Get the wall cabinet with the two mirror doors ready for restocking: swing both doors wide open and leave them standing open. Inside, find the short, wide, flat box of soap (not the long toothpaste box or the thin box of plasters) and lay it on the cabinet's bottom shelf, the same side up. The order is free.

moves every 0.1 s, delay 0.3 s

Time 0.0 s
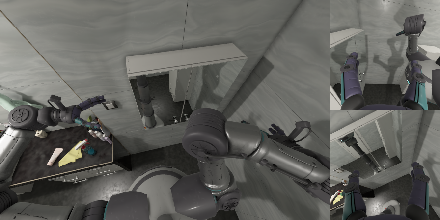C556 R570581291497550587598520493083t500450596i508549597m492549597e520558275 L452573299598507517517496402083t500550596i508451597m492451597e397586240

hold
R500501500 L500501500
R500505500e500505500 L500505500e500505500
R500511500e500511500 L500510500e500511500
R500516500e500517500 L500515500e500517500
R500520500e500520500 L500520500e500520500
R500524499e501521500 L500524500e499522499
R501525499e501520500 L501525499e499522499
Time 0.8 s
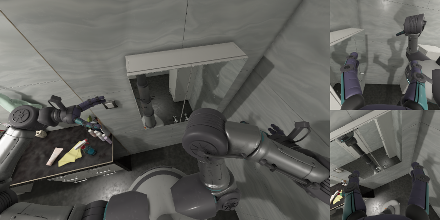C556 R570581291497550587598520492083t500450596i508549597m492549597e520559275 L451573299598507517517496402083t500550596i508451597m492451597e397587240

R501522500e500520500 L501522499e500521500
R500520500e500521500 L500520500e500521500
R500520500e500521500 L500520500e500521500
R500520500e500521500 L500521500e500521500
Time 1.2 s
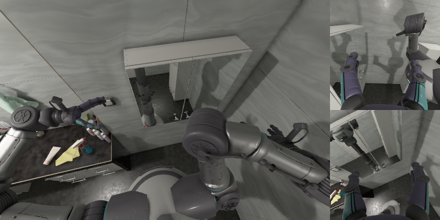C556 R570583291497550587598520492083t500450596i508549597m492549597e521559275 L452575299598507517517496402083t500550596i508451597m492451597e397588240

R500521500e500521500 L500521500e500521500
R500520500e500521500 L500520500e500520500
R500520500e500521500 L501520499e500520500
R500521499e500521500 L501521499e500521500
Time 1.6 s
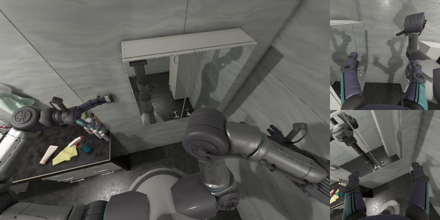C556 R570583291497550587598520492083t500450596i508549597m492549597e521558275 L451575299598507517517496402083t500550596i508451597m492451597e397587240

R500520499e500521500 L500520500e500521500
R500519500e500521500 L500519500e500520500
R500520500e500520500 L500520500e500520500
R500520500e500520500 L500520500e500520500
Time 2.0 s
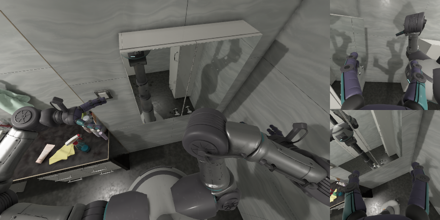C556 R570583291497550587598520492083t500450596i508549597m492549597e521558275 L452575299598507517517496402083t500550596i508451597m492451597e397587240

R501520500e500520500 L500520500e500521500
R501520500e500521499 L500520500e500521500
R500520500e500521500 L500520500e500521500
R500520500e500521500 L500520499e500520500
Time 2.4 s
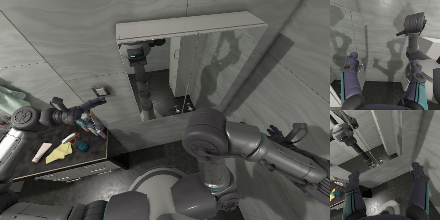C556 R570583291497550587598520492083t500450596i508549597m492549597e521559275 L451575299598507517517496402083t500550596i508451597m492451597e397588240

R500519500e500521500 L500519499e500520500
R500516499e500521499 L501515500e501519501
R500510499e499516499 L501510500e501513501
R500505500e500507500 L500505500
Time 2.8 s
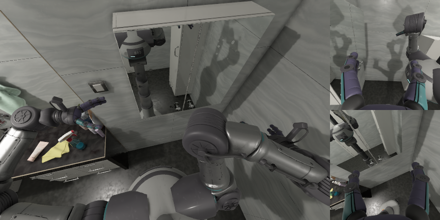C556 R570582291497550587598520492083t500450596i508549597m492549597e521559275 L451574299598507517517496402083t500550596i508451597m492451597e397588240

Re500501500
hold
hold
R500509494495497501500 L497503504499497508500
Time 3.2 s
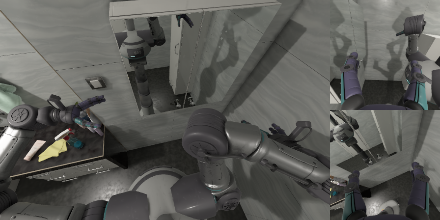C556 R570581291497550587598520493083t500450596i508549597m492549597e520558275 L452573299598507516517496402083t500550596i508451597m492451597e397586240

R501519487489492503500t500504500i500496500m500496500 L494505508498493517500
R503530481483485504500t500508500i500493500m500493500 L492506511497491523500
R504539478478478503500t500510500i500490500m500490500 L491506513496490525500
R505542479478473502500t500511500i500489500m500489500e535494503 L491506514496490526500
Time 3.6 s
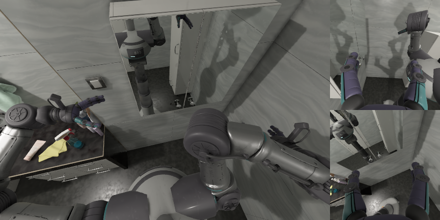C556 R570585288491556582598521496083t500451596i508548597m492548597e523557274 L450574301596519521522497403083t500550596i508451597m492451597e399583240

R506541482481469500500t500509500i500489500m500489500e537497506 L490506514496490526500
R508539486485466498500t500507500i500496500m500496500e534500507 L489507515495490526500
R509536490488465497500i500496500m500496500 L489507515495490525500
R509533495492465496500t500498501i500497500m500497500 L490506513496492522500
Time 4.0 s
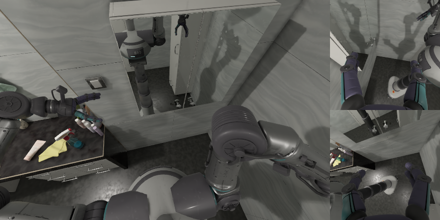C556 R572602279463577553593527526061t500464596i508535597m492535597e537554275 L445577307578554532536503407083t500550596i508451597m492451597e405574242

R508531499495464495500t500511500i500487499m500487499e518510517 L492505510497494517500
R507530503497463494500t500498499i500499499m500499499e513514523 L495503506498496509500
R507528506498463494500t500501499i500502500m500502500e508512519
R506526509500463494500i500505500m500505500e505508513
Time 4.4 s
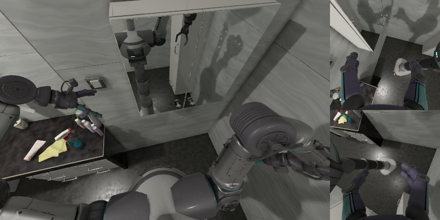C556 R575616276449583522573529562055t500466597i508531597m492531597e547555277 L441580312554576536545510411083t500550596i508451597m492451597e411567244

R504526512502464495500e502507511
R502525517504464495500e498507510
R500525521505464494500
R497524525505464493500
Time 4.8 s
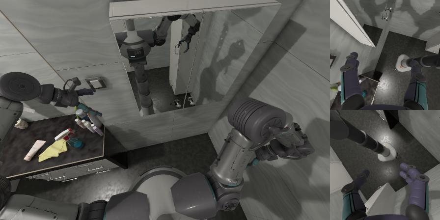C556 R578630279454588489526525593052t500468596i508531597m492531597e551561286 L440581313549579536547511412083t500550596i508451597m492451597e413566246

R495524530506465493500
R491523535508465493500
R488522539510465492500
R485520544511466492500
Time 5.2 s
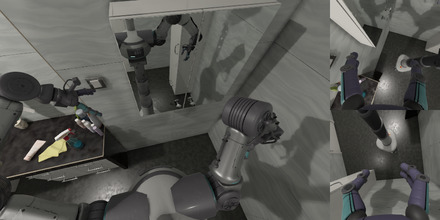C556 R577639288470593477482518597052t500468596i508531597m492531597e549563289 L440581313549579536547511412083t500550596i508451597m492451597e413565245

R482518548512466492500
R478516551512467493500
R476513552513468493500
R475508553513468493500
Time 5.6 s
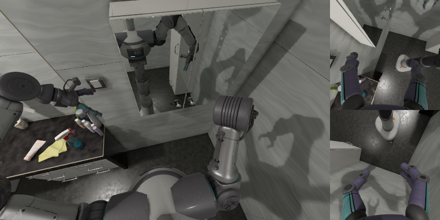C556 R572648306493598481437510577052t500468596i508531597m492531597e544565293 L440581313549579536547511412083t500550596i508451597m492451597e413565246

R474504553513469494500e484511508
R473501552513470494500
R473500551513470493500
R473499552513471493500
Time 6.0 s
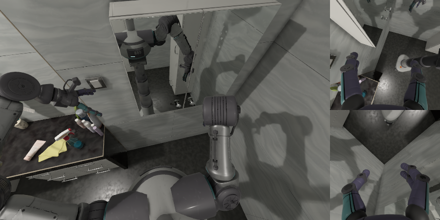C556 R562653329509600500409508540052t500468596i508531597m492531597e537570297 L440581313549579536547511412083t500550596i508451597m492451597e413565245

R474499551512474494500
R479503547509479495500
R484507541507485497500
R490510530504491498500
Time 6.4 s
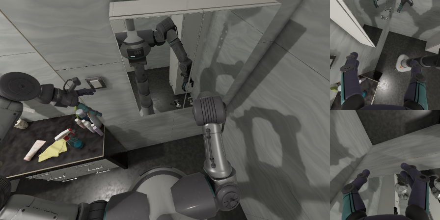C556 R550653352513596524401514499052t500468596i508531597m492531597e532575301 L440581313550579536547511412083t500550596i508451597m492451597e413566246

R495510520502496499500
R499506510
R500502503
hold
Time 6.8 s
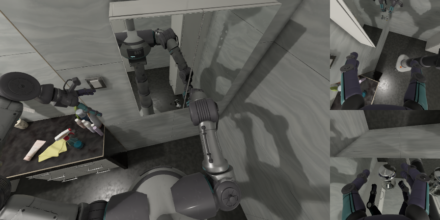C556 R544657369512593535404519481052t500468596i508531597m492531597e532588307 L440581313550579536547511412083t500550596i508451597m492451597e413565245

hold
Rt500504500i500496500m500496500
Rt500507500i500493500m500493500
Rt500510500i500490500m500490500
Rt500510500i500489500m500489500
Rt500510500
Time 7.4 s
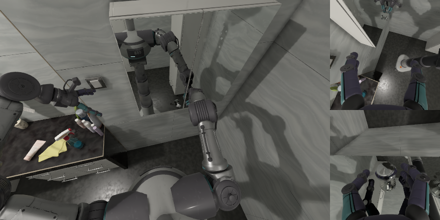C556 R544658370512593535404519481048t500470596i508529597m492529597e532589308 L440581313550579536547511412083t500550596i508451597m492451597e413566245

Rt500505500i500499500
Rt500506498i500495499m500496499
Rt500518492i500484495m500487495
Rt500528484i500475490m500479491
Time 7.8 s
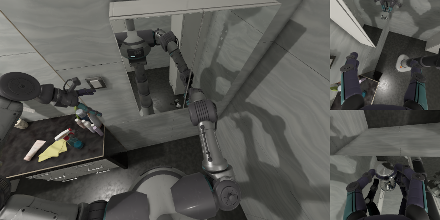C556 R544658370512593535404519481030t500480596i508521597m492519597e532589308 L440581313550579536547511412083t500550596i508451597m492451597e413566245

Rt500530482i500472488m500480491
R501499495500497500500i500471487
R504499487500494500500i500472488
R509498477499490500500t500528484m500484493
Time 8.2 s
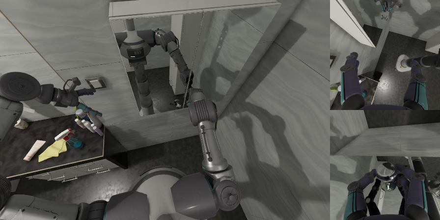C556 R544658370512593535404519481023t500483595i508521597m492512595e532589308 L440581313549579536547511412083t500550596i508451597m492451597e413565245

R514498468499486499500t500527485i500474489m500485494
R519498463499484499500t500525486i500474490
R522498462499483499500t500524487i500475490m500486494
R524498465499482499500t500524488
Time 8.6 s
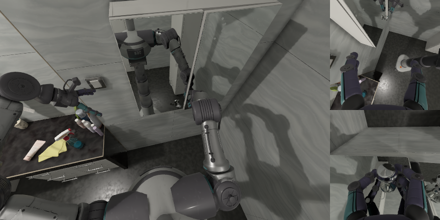C556 R547658363508593535406519470021t500484595i508520597m492512595e538581305 L440581313550579536547511412083t500550596i508451597m492451597e414565245

R526498468499482499500t500523489i500476491m500486495
R527498471499483500500
R528498474499484500500
R524499478499486499500
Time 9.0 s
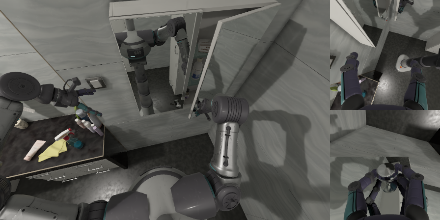C556 R556658349500594535418520447022t500484595i508521597m492512595e555573298 L440581313550579536547511412083t500550596i508451597m492451597e413565245

R519499484499490499500t500522489m500486494
R511499491499494499500
R505499496
R501499499500500500500t500522490i500477491m500488495
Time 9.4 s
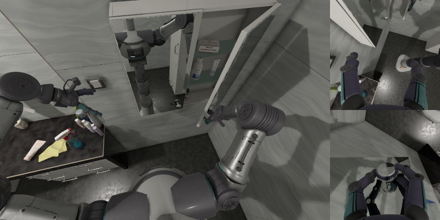C556 R567658338493594533432519429022t500483595i508521597m492512595e569572291 L440581313549579536547511412083t500550596i508451597m492451597e413566245

Rt500521490
hold
Ri500478492
R500498499
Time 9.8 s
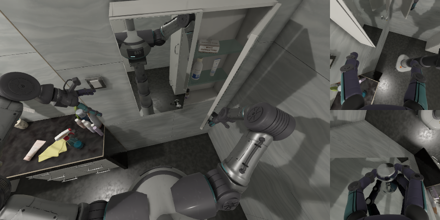C556 R569658337492594532434519427022t500483595i508520597m492512595e570573290 L440581313549579536547511412083t500550596i508451597m492451597e413565245

R500497499
hold
hold
Rt500516493i500482494m500491497
Rt500506498i500494498m500497499
Rt500499500i500501500m500501500
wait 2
Rt500499500i500500499m500501500
Rt500498500i500502500m500503500
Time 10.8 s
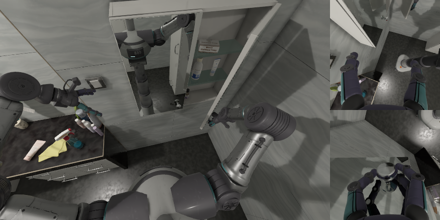C556 R569658337492594532434519427026t500481596i508523597m492514595e570572290 L440581313549579536547511412083t500550596i508451597m492451597e413566245

Rt500493500i500506500m500509501
Rt500490500i500509500m500513501
Rt500489500i500508499m500513501
Ri500504499m500510500
Ri500501500
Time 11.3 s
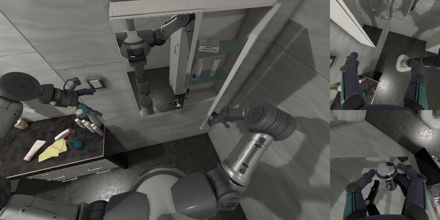C556 R569657337492594532434519427035t500477596i508527597m492519596e570572290 L440581313550579536547511412083t500550596i508451597m492451597e413566245

Ri500499500m500503500
hold
R501499498
R506497491500501500500e507497492
R509494483498502499500e508493486
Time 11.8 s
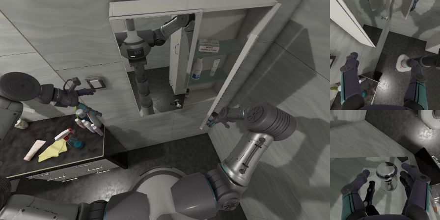C556 R569657337492594532434519427052t500468596i508532597m492531596e570572290 L440581313550579536547511412083t500550596i508451597m492451597e413566245

R503492475495506498500e494486489
R492491472493510497500
R473493474491514496500
R458495479489516496500
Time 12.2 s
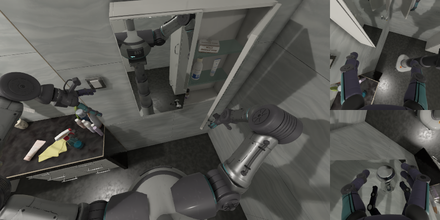C556 R571656332493595530433518428052t500468596i508531597m492531597e571569286 L440581313549579536547511412083t500550596i508451597m492451597e413565245

R450497492491516497500
R450498506495515498500
R458499520499513498500
R469500532501512496500
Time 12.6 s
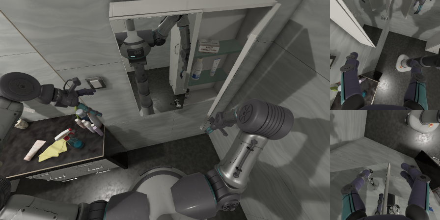C556 R558653322504598517420513442052t500468596i508531597m492531597e549562288 L440581313550579536547511412083t500550596i508451597m492451597e413566245

R485501538500513492500
R500501537499515488500e464528516
R513501528499513487500
R520501516498511488500
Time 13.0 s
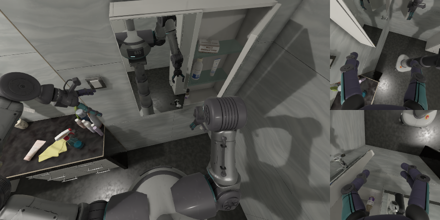C556 R542653332513598514411517459052t500468596i508531597m492531597e530568294 L440581313549579536547511412083t500550596i508451597m492451597e413566246

R525500502498508491500
R527500490499505494500
R530500481501504497500
R534500476503504500500
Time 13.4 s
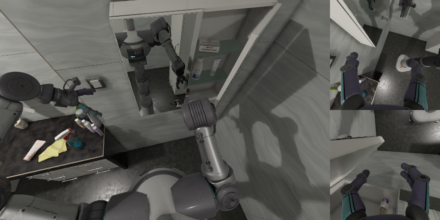C556 R547653342531595508409532474052t500468596i508531597m492531597e523576298 L440581313550579536547511412083t500550596i508451597m492451597e414565245

R537499476504504502500
R539499478503504502500 L501499499500500501500
R540500482503505502500
R542500485504505502500 L500500500
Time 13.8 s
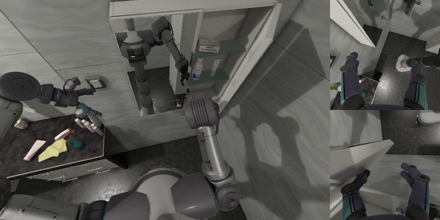C556 R560653335536593507409536481052t500469596i508531597m492531597e527573298 L440581313550579536547511412083t500550596i508451597m492451597e414565245

R543500488504504502500
R544500491503504502500
R544499494503504502500
R544499498504504502500
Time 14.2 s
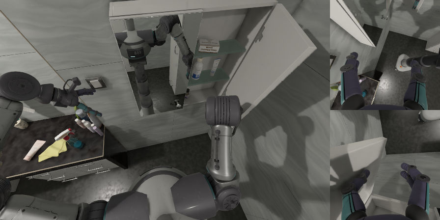C556 R580653326533594510406534490052t500468596i508531597m492531597e546569296 L440581313549579536547511412083t500550596i508451597m492451597e414565245

R543499501504505502500
R540500503503504502500e529510496
R532500504502503501500e522510498
R522499504502502501500e516508498
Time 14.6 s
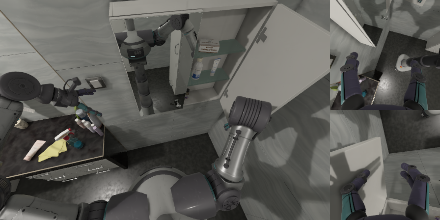C556 R598653325530594513405531497052t500468596i508531597m492531597e562571293 L440581313549579536547511412083t500550596i508451597m492451597e414565246

R512499502e508505498
Re502502500
hold
R499500501
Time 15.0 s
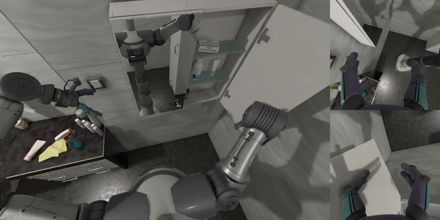C556 R611654326529595515404529502052t500468596i508531597m492531597e570574292 L440581313549579536547511412083t500550596i508451597m492451597e413566245

hold
R498499500
R491499497
R480499496500499501500
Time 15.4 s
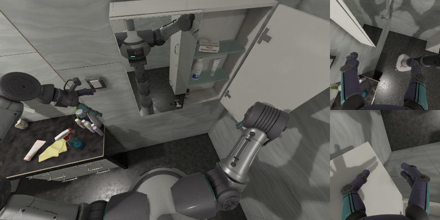C556 R611654326529595515404529502052t500468596i508531597m492531597e569574292 L440581313549579536547511412083t500550596i508451597m492451597e413565245

R466499501501498503500
R455499508501498505500
R450500515501497507500
R450500520501496508500
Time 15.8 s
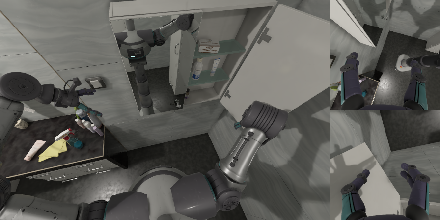C556 R605653326528595515404528501052t500468596i508531597m492531597e565571292 L440581313549579536547511412083t500550596i508451597m492451597e413565245

R451499523502495509500
R451499524502495509500
R451498524502495509500
R451498524502495509500
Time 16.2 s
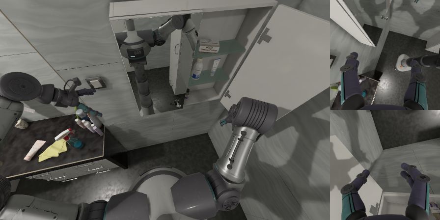C556 R584653333517597518402518497052t500468596i508531597m492531597e557569294 L440581313549579536547511412083t500550596i508451597m492451597e413565245

R451497523502495509500
R450497522502495509500
R450497520503495509500
R450498520503495508500
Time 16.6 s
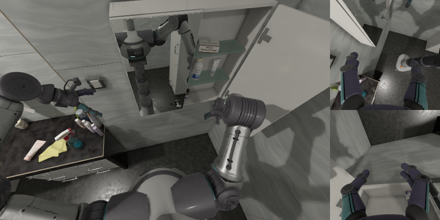C556 R562653343503598522401505490052t500468596i508531597m492531597e551571297 L440581313549579536547511412083t500550596i508451597m492451597e413565245

R450501521502496508500
R452503522502496507500
R459507522502497506500
R468510521502497505500
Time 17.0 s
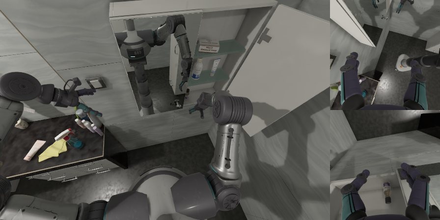C556 R540652353489596525402493483052t500468596i508531597m492531597e544574301 L440581313549579536547511412083t500550596i508451597m492451597e413565245

R479511517
R488510513
R495507507
hold
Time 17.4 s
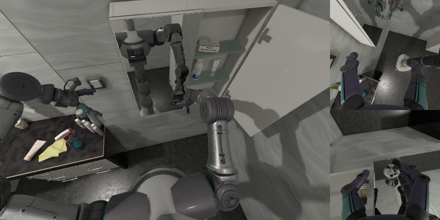C556 R525655361481594526403486478052t500468596i508531597m492531597e540581305 L440581313549579536547511412083t500550596i508451597m492451597e414565245

hold
hold
hold
hold
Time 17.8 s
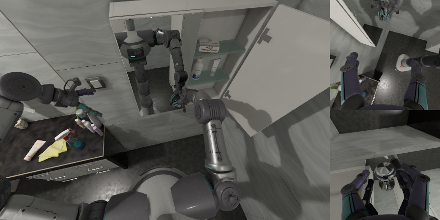C556 R522658365480594527404486478052t500468596i508531597m492531597e537586307 L440581313549579536547511412083t500550596i508451597m492451597e413565245

R501500500
hold
R500500500
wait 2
Rt500502500i500498500m500498500
Rt500505500i500495500m500495500
Rt500509500i500491500m500491500
Rt500511500i500489500m500489500
Rt500510500i500488500m500488500
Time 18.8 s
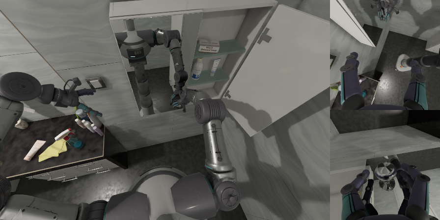C556 R522658365480594527404486478052t500468596i508531597m492531597e537586308 L440581313549579536547511412083t500550596i508451597m492451597e413565245

Rt500503500i500497500m500497500
Rt500512497i500490498m500491498
Rt500523489i500481493m500484494
R501500499t500530483i500474489m500478490
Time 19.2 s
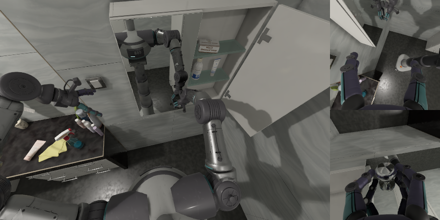C556 R522658365480594527404486478029t500479596i508521597m492519597e538586308 L440581313549579536547511412083t500550596i508451597m492451597e413565245

R501499491500504501500t500527484i500473489m500484493
R501499480500508501500t500529482i500470486m500482492e494482491
R500498470500512500500t500529483e491476487
R499498464499515499500e490475484
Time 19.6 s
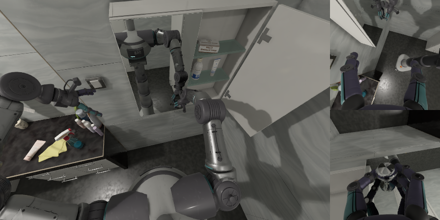C556 R522658364480594527403486479022t500483595i508521597m492511594e538585307 L440581313549579536547511412083t500550596i508451597m492451597e413565245

R496499460499517500500t500529483i500471487m500484493e488476483
R494499458499518500500e484478481
R490499457498518500500t500528484i500472488m500485494
R487499458498518500500
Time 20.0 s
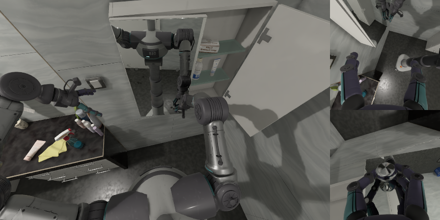C556 R522658352485594530401485497022t500483595i508520597m492511594e533575301 L440581313549579536547511412083t500550596i508451597m492451597e413565245

R485499461499517500500t500528485i500473489m500486494
R485499465499516500500t500528485i500474489m500487494
R487499473499513500500t500527486
R489499481500509500500i500474489m500488495
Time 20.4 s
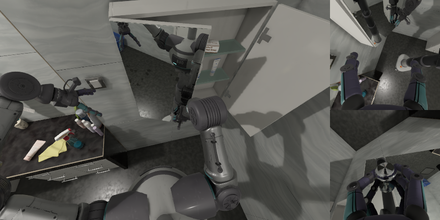C556 R519658337492595531403485521022t500482595i508520597m492510595e527570295 L440581313549579536547511412083t500550596i508451597m492451597e413565246

R494499490500505501500i500475489
hold
Rt500526487
R499499500
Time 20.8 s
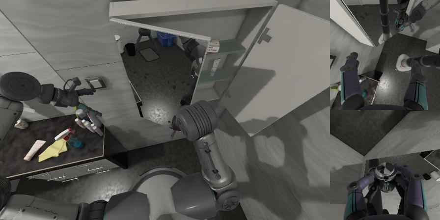C556 R514658324499595531410486540022t500482595i508520597m492510595e518567287 L440581313549579536547511412083t500550596i508451597m492451597e413565246

Rt500520492i500481494m500491497
Rt500507498i500493499m500497499
Rt500499500i500501500m500501500
hold
Ri500501500m500501500
Rt500501500i500501500m500501500
Rt500499500i500503500m500503500
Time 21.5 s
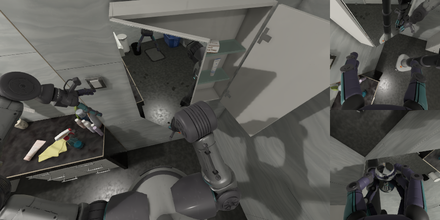C556 R514658324498595531410485541027t500479596i508522597m492512595e518567287 L440581313549579536546511412083t500550596i508451597m492451597e413565246

Rt500494500i500506500m500511501
Rt500488500i500508499m500520501
Rt500488500i500508499
Rt500494500m500511500
Rm500504500
R500500498i500501500
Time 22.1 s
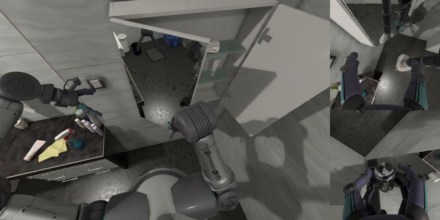C556 R514658324498595531410485541047t500469596i508529597m492527596e518567287 L440581313549579536546511412083t500550596i508451597m492451597e414565246

R499497490499500500500
R501494481498499500500
R509493475495496500500
R521493475491493501500
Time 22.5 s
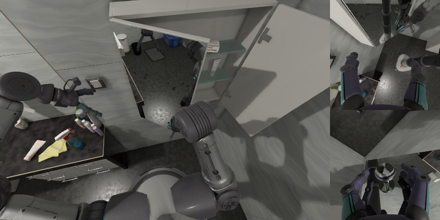C556 R514658323498595530410485541052t500468596i508531596m492531596e518566287 L440581313549579536547511412083t500550596i508451597m492451597e414565245

R537495485489490501500
R548498496489488501500
R547498511494489502500
R540497525500491503500
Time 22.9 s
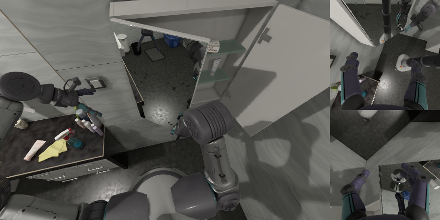C556 R522655313495598519406488533053t500468596i508532597m492531596e529561285 L440581313549579536547511412083t500550596i508451597m492451597e414565246

R527497537503492506500e533510512
R512497544504492510500
R496497543501491513500
R485497536497490515500
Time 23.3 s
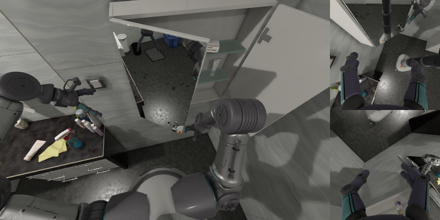C556 R539654322486598514403484520053t500468596i508532597m492531596e547563290 L440581313549579536547511412083t500550596i508451597m492451597e413565246

R478498522494490515500
R475499508493491514500
R477499493494493510500
R481499480496496506500
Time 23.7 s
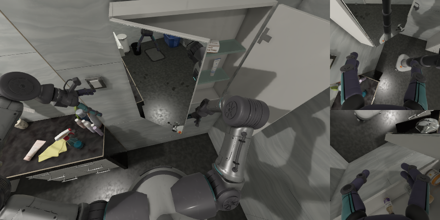C556 R534653337464593508407464507053t500468596i508532597m492531596e555571297 L440581313549579536547511412083t500550596i508451597m492451597e413565245

R482498470498499502500
R481498463498501500500
R478498461
R476498461499502500500
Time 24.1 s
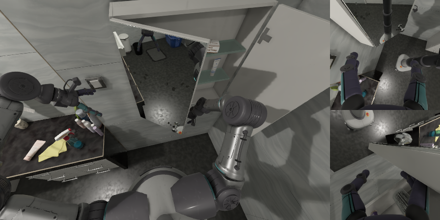C556 R525652330455589499411455504052t500468596i508531597m492531596e556572296 L440581313549579536547511412083t500550596i508451597m492451597e413565245

R473498464499502500500
R471498467499502499500
R468498469498502499500
R465498471
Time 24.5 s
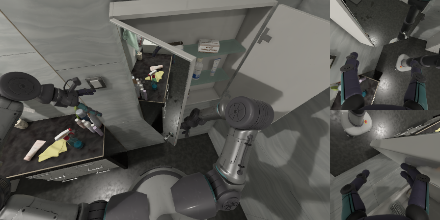C556 R514652314455589499411455507052t500468596i508531597m492531596e553566292 L440581313549579536547511412083t500550596i508451597m492451597e413565246

R463498474499501500500
R463498477499502500500
R462498480498502500500
R463498483
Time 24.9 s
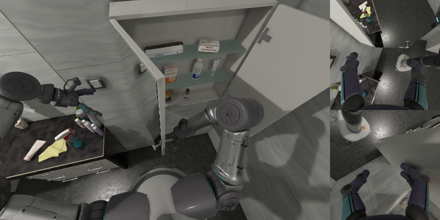C556 R499651302456590498410457510052t500468596i508531597m492531596e544564291 L440581313549579536547511412083t500550596i508451597m492451597e414565246

R469498487499501500500
R478499491
R489499496
R497500499
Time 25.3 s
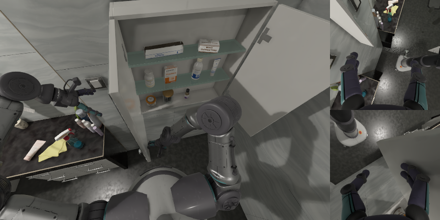C556 R484650294457590497410457513052t500468596i508531597m492531596e530564289 L440581313549579536547511412083t500550596i508451597m492451597e414565246

R500500500
hold
hold
hold
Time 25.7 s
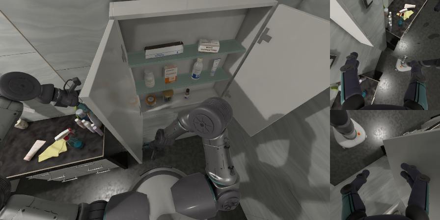C556 R481650293457590497410457513052t500468596i508531597m492531596e528564289 L440581313549579536547511412083t500550596i508451597m492451597e413565245

R511498505500502500500t500497500i500503500m500503500
R522496512500504500500t500493500i500507500m500507500
R530491523501508499500t500492500i500508500m500508500
R534485535501513498500e517487486
R533481542502517498500m500503500e510486482
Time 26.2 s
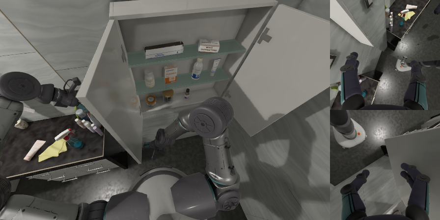C556 R484650295457590498411457515055t500466596i508533597m492532596e532563289 L440581313549579536547511412083t500550596i508451597m492451597e414565246

R529478545503518499500t500499500e503489484
R527476546504519499500
R526475547504520499500
R526473546505521500500
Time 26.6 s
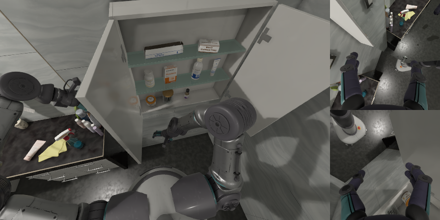C556 R498643310459591509415459532068t500460596i508539597m492539597e537558283 L440581313549579536547511412083t500550596i508451597m492451597e413565246

R526472544506521500500
R526470542508521501500
R526468541509521502500
R527466539510521503500
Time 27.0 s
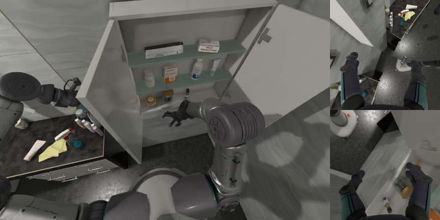C556 R510632331465590526427456553069t500459596i508539597m492540597e535556279 L440581313549579536547511412083t500550596i508451597m492451597e413565245

R528464536511520503500
R529462533512520504500
R530461530514520505500
R531459528516520505500e499500499
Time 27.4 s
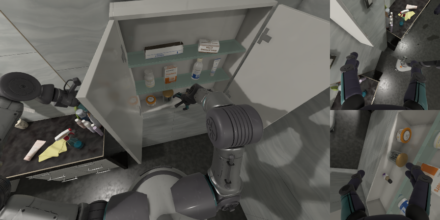C556 R521618348474584548448446566069t500459596i508539597m492540597e534556278 L440581313549579536547511412083t500550596i508451597m492451597e413565245

R531458526517520506500e498500500
R530458524518519507500
R530458523519519507500
R526462521518517506500
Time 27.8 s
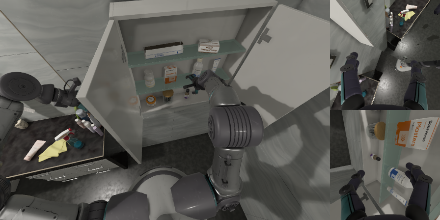C556 R533603360484572568469431566069t500459596i508539597m492540597e534556278 L440581313549579536547511412083t500550596i508451597m492451597e413565245

R520468518517514505500
R514476515514510505500
R508485511511507504500
R503493506506504502500
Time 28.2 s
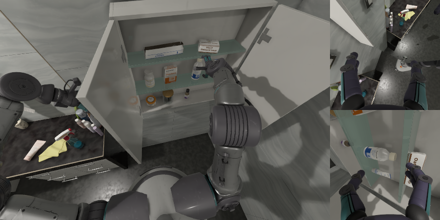C556 R547583371501547588495412547069t500459596i508539597m492540597e535557280 L440581313549579536547511412083t500550596i508451597m492451597e413565245

R501497502
R500499500
hold
hold
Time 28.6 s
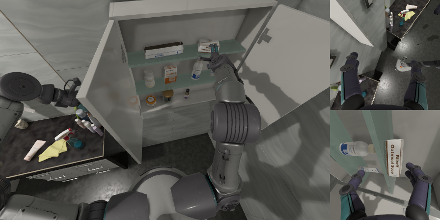C556 R550577376508535593503407535069t500459596i508539597m492540597e535557281 L440581313549579536547511412083t500550596i508451597m492451597e413565245

hold
R500500507
R501500515501499500500
R501500520
R502500522
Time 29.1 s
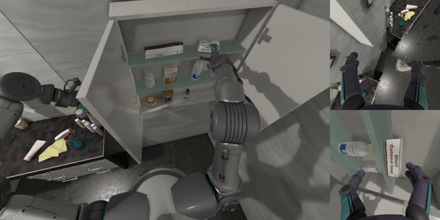C556 R550577376508536593503407535069t500459596i508539597m492540597e535557281 L440581313549579536547511412083t500550596i508451597m492451597e413565245

R502500523
R501501523
R501505520
R501510515
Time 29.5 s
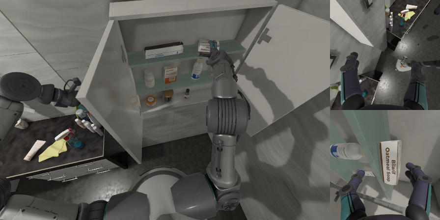C556 R551577385507535593503406535069t500459596i508539597m492540597e535565292 L440581313549579536547511412083t500550596i508451597m492451597e413565245

R501514509
R500514504
R500510501
Ri500495501m500495501
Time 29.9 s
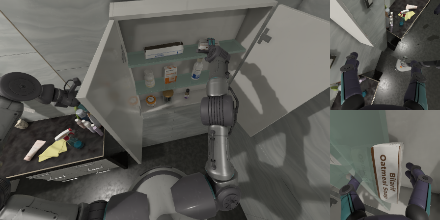C556 R551580392507535593503406535069t500459596i508539597m492540597e537571298 L440581313549579536547511412083t500550596i508451597m492451597e413565245

Ri500491502m500491502
Ri500489503m500489503
R500503500i500488503m500488503
R500504500i500486503m500486503
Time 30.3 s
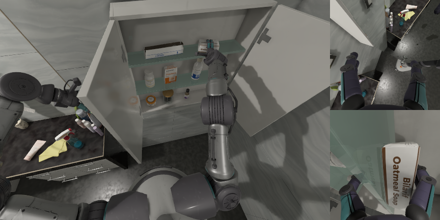C556 R551583393507534594503406534076t500459596i508547595m492547595e537572299 L440581313549579536547511412083t500550596i508451597m492451597e413565246

R501505499i500485503m500485503
R502505495i500484503m500484503
R503504490i500482503m500482503
R504504487i500480503m500480503
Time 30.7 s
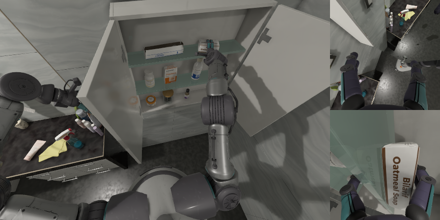C556 R551583393507534594503406533076t500459596i508546595m492546595e537571298 L440581313549579536547511412083t500550596i508451597m492451597e414565246

R504504485i500479503m500479503
R504504485i500478503m500478503
R504505487i500477502m500477502
R503505492i500476502m500476502
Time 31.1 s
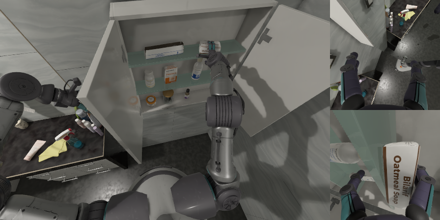C556 R552583389507534594503406534076t500459596i508546595m492546595e538567295 L440581313549579536546511412083t500550596i508451597m492451597e414565246

Ri500475502m500475502
Ri500474501m500474502
Ri500473501m500473501
R501505498t500499500i500486503m500486503
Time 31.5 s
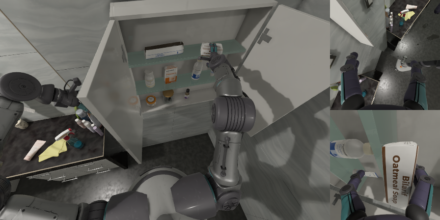C556 R553583385507534594502406533074t500459596i508545596m492545596e541563290 L440581313549579536546511412083t500550596i508451597m492451597e414565246

R501502498499501500500t500503500i500495502m500494502
R501496498501502500500t500506500i500497501m500496501
R501490498505507499500t500510500i500497501m500497501
R501486496509512498500t500508500
R501488495513516497500t500506500
R501493495514518496500
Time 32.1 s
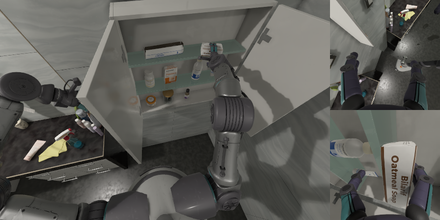C556 R553581384510532594503405532069t500463596i508543596m492543597e538562289 L440581313549579536547511412083t500550596i508451597m492451597e413565245

R501498495512516496500t500503500
R501501496510512497500t500499501i500497501m500497501e484507501
R501501497506507499500t500506500i500487501m500487501
Rt500494500i500497500m500497500
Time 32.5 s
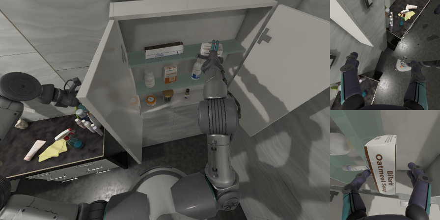C556 R554577383533514593504401514061t500470596i508543597m492543597e526565289 L440581313549579536547511412083t500550596i508451597m492451597e413565246

Rt500497499i500497499m500497499
R500500500i500497499m500497499
Rt500499500i500493500m500493500
Rt500501500i500495500m500495500
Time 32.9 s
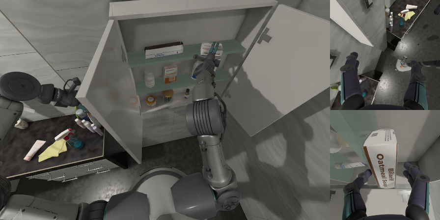C556 R554577382541507591503400506052t500472596i508535598m492535598e524565289 L440581313549579536547511412083t500550596i508451597m492451597e413565245

Rt500503500i500495500m500495500
Ri500496500m500496500
Ri500495500m500495500
Rt500502500i500495500m500495500
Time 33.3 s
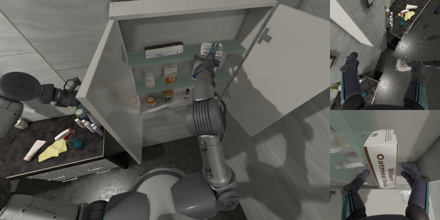C556 R554577382541507591503400506052t500468596i508531597m492531597e524565289 L440581313549579536547511412083t500550596i508451597m492451597e413565245

Rt500503500i500495500m500495500
Rt500504500i500495500m500495500
Rt500505500i500495500m500495500
Rt500505500i500495500m500495500
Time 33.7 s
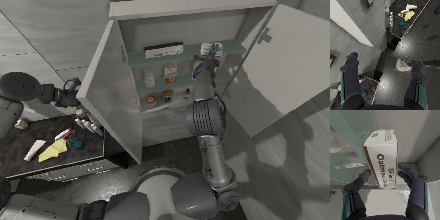C556 R554577382541507591503400506044t500471596i508526597m492526597e525565289 L440581313549579536547511412083t500550596i508451597m492451597e414565245

Rt500505500i500497500m500499500
Rt500505500i500500499
Rt500505500
Rt500504499i500495499m500495499
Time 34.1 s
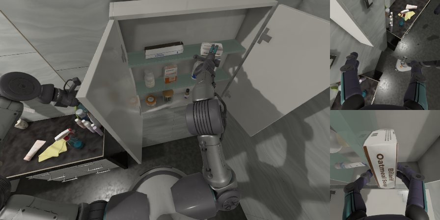C556 R554577382541507591503400506034t500477596i508522597m492522597e525565289 L440581313549579536547511412083t500550596i508451597m492451597e414565246

Rt500509497i500489498m500489497
Rt500515495i500484497m500484496
Rt500516495i500485496
R500498500
R500496500
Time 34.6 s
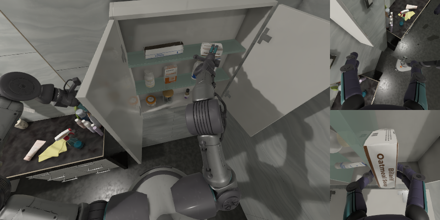C556 R554577382541507591503400506030t500480596i508521597m492521597e525565289 L440581313549579536547511412083t500550596i508451597m492451597e414565245

R500494500t500516494
R500492499e499499499
R500494499
hold
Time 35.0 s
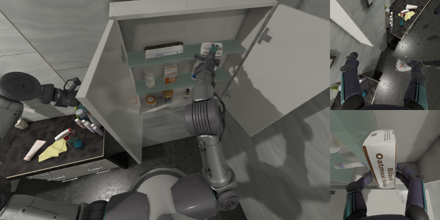C556 R554576382541507591503400506029t500480596i508520596m492520597e524566289 L440581313549579536547511412083t500550596i508451597m492451597e413565245

R500499500
hold
hold
R503496490
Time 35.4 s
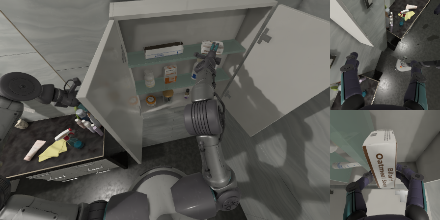C556 R554575382541507591503400506029t500480595i508520596m492520597e524566289 L440581313549579536547511412083t500550596i508451597m492451597e413565245

R505493480501501500500
R508493470502503500500
R510497464503506499500
R511505466504507498500
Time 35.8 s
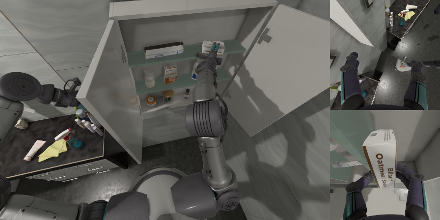C556 R555573378542506591503400506029t500480595i508520596m492520597e525562285 L440581313549579536547511412083t500550596i508451597m492451597e413565245

R511516472504506498500
R511533483
R510548493500498499500
R508556501498494500500
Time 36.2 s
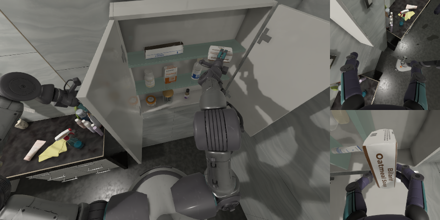C556 R560575364550501587501400500029t500480595i508520596m492520597e527556276 L440581313549579536547511412083t500550596i508451597m492451597e414565246

R507558504498492500500
R507558505497491500500
R507559505497491501500
R507559504497492501500
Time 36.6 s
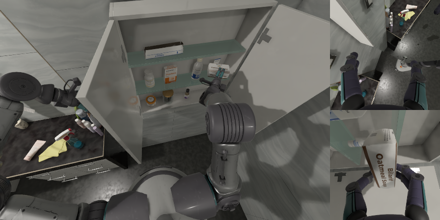C556 R563595363545502589500400502029t500480595i508520596m492520597e533557281 L440581313549579536547511412083t500550596i508451597m492451597e413565245

R508559504498492501500
R508558503498492501500
R508558503498492500500
R507558504499493500500
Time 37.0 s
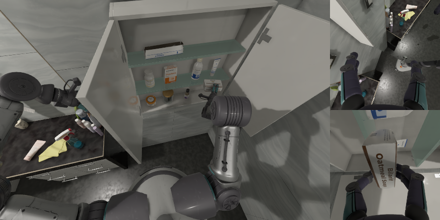C556 R566621365533506594501400506029t500480595i508520596m492520597e543568296 L440581313549579536547511412083t500550596i508451597m492451597e413565245

R507556506499493501500
R505548510499494501500
R502538514500494501500
R499527518501496500500
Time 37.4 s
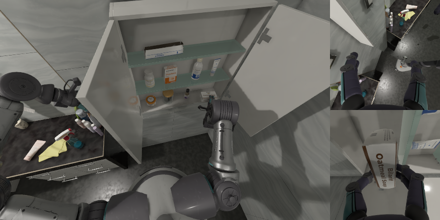C556 R569649367521508597501400508029t500480595i508520596m492520597e551593309 L440581313549579536547511412083t500550596i508451597m492451597e413565245

R498518521501497500500
R496513523
R496511523501499500500
R496512516501499500500
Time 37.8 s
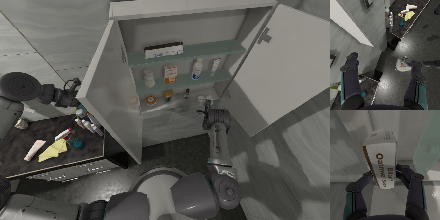C556 R569662375515508599501400508029t500480595i508520596m492520597e552609311 L440581313549579536547511412083t500550596i508451597m492451597e413565245

R498512508
R499508503
hold
hold
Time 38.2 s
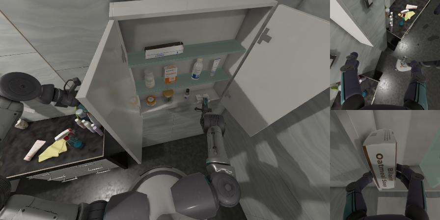C556 R568668382513507599501400507029t500480595i508520596m492520597e551618311 L440581313549579536547511412083t500550596i508451597m492451597e413565245

hold
Rt500509498i500493499m500493499
Rt500500501i500499500m500499500
Rt500499500i500501500m500501500
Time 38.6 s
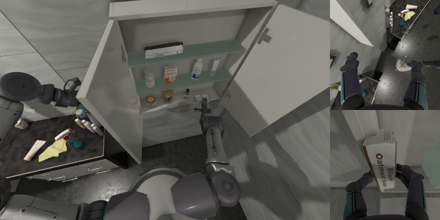C556 R568668382513507599501400507029t500480595i508520596m492520597e551619311 L440581313549579536547511412083t500550596i508451597m492451597e413565245

hold
Rt500500499i500501500m500501500
Rt500499500i500501500m500501500
Rt500495500i500505500m500505500
Rt500491500i500508500m500508500
Rt500493500
Ri500505500
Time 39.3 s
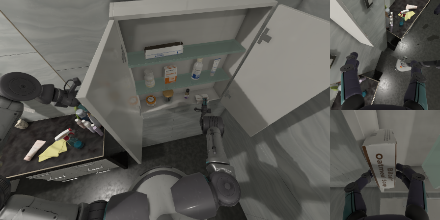C556 R568668382513507599501400507036t500476596i508523597m492523597e551619311 L440581313549579536547511412083t500550596i508451597m492451597e413565245

hold
hold
R501499495499500500500m500501500
R503497487497500501500
R503490484492500501500
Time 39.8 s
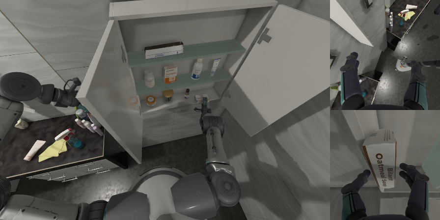C556 R568668382513507599501400507049t500469596i508530597m492529597e551619311 L440581313549579536547511412083t500550596i508451597m492451597e413565245

R502482488486500502500
R500481496485500502500
R498486505488500501500
R496492513493500501500
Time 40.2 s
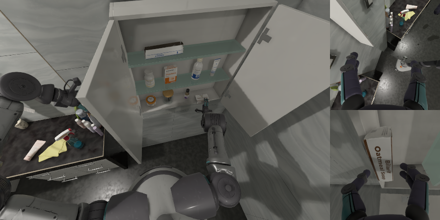C556 R569666377513516598502401515050t500469596i508530597m492530597e552607311 L440581313549579536547511412083t500550596i508451597m492451597e413565245

R496497517
R496499518
R496499519
R495500518
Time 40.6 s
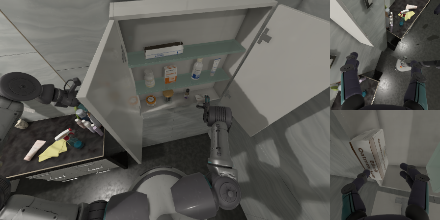C556 R568661381513530595504405530050t500469596i508530597m492530597e551602311 L440581313549579536547511412083t500550596i508451597m492451597e413565245

R496500517
R497499512
hold
R500500501
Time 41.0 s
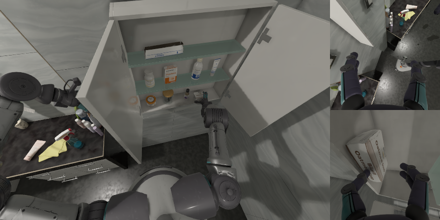C556 R566661388513530595504405530050t500469596i508530597m492530597e550608312 L440581313549579536547511412083t500550596i508451597m492451597e413565245

hold
hold
R502500491499500500500
R504499482
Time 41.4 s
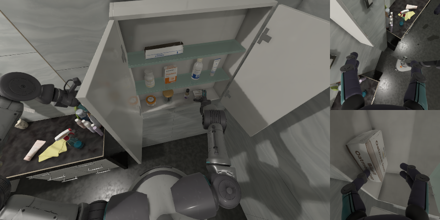C556 R566661391513530595504405530050t500469596i508530597m492530597e550609312 L440581313549579536547511412083t500550596i508451597m492451597e413565245

R506497475498500499500
R507496470496501499500
R508495465493501499500
R509494463491500498500
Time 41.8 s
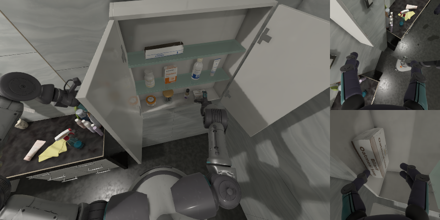C556 R566661387513531594504405531050t500469596i508530597m492530597e550606311 L440581313549579536547511412083t500550596i508451597m492451597e413565245

R509493464491500497500
R508493468490501498500
R506495475491501498500
R504496482494501498500
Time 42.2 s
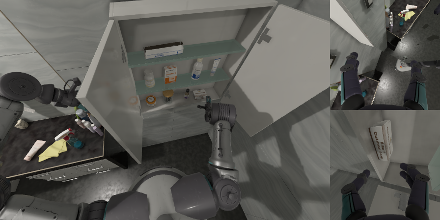C556 R570659373514539591502408539050t500469596i508530597m492530597e552593309 L440581313549579536547511412083t500550596i508451597m492451597e413565245

R502498491497500499500
R501499497499500500500
hold
hold
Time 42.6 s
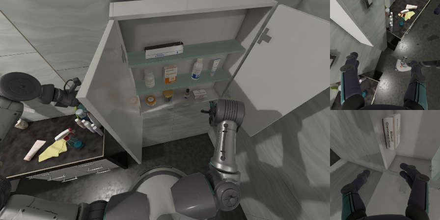C556 R572657362516549585500413550050t500469596i508530597m492530597e553585306 L440581313549579536547511412083t500550596i508451597m492451597e413565245

hold
hold
hold
hold
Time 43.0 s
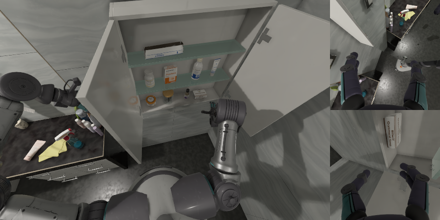C556 R573657361516550585500414551050t500469596i508530597m492530597e553584305 L440581313549579536547511412083t500550596i508451597m492451597e413565245

hold
hold
hold
hold
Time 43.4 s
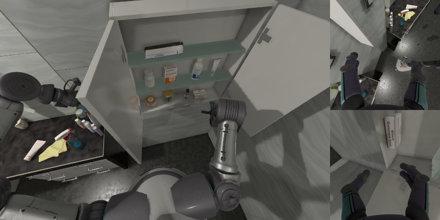C556 R573657361516550585500414551050t500469596i508530597m492530597e553584306 L440581313549579536547511412083t500550596i508451597m492451597e413565245

done
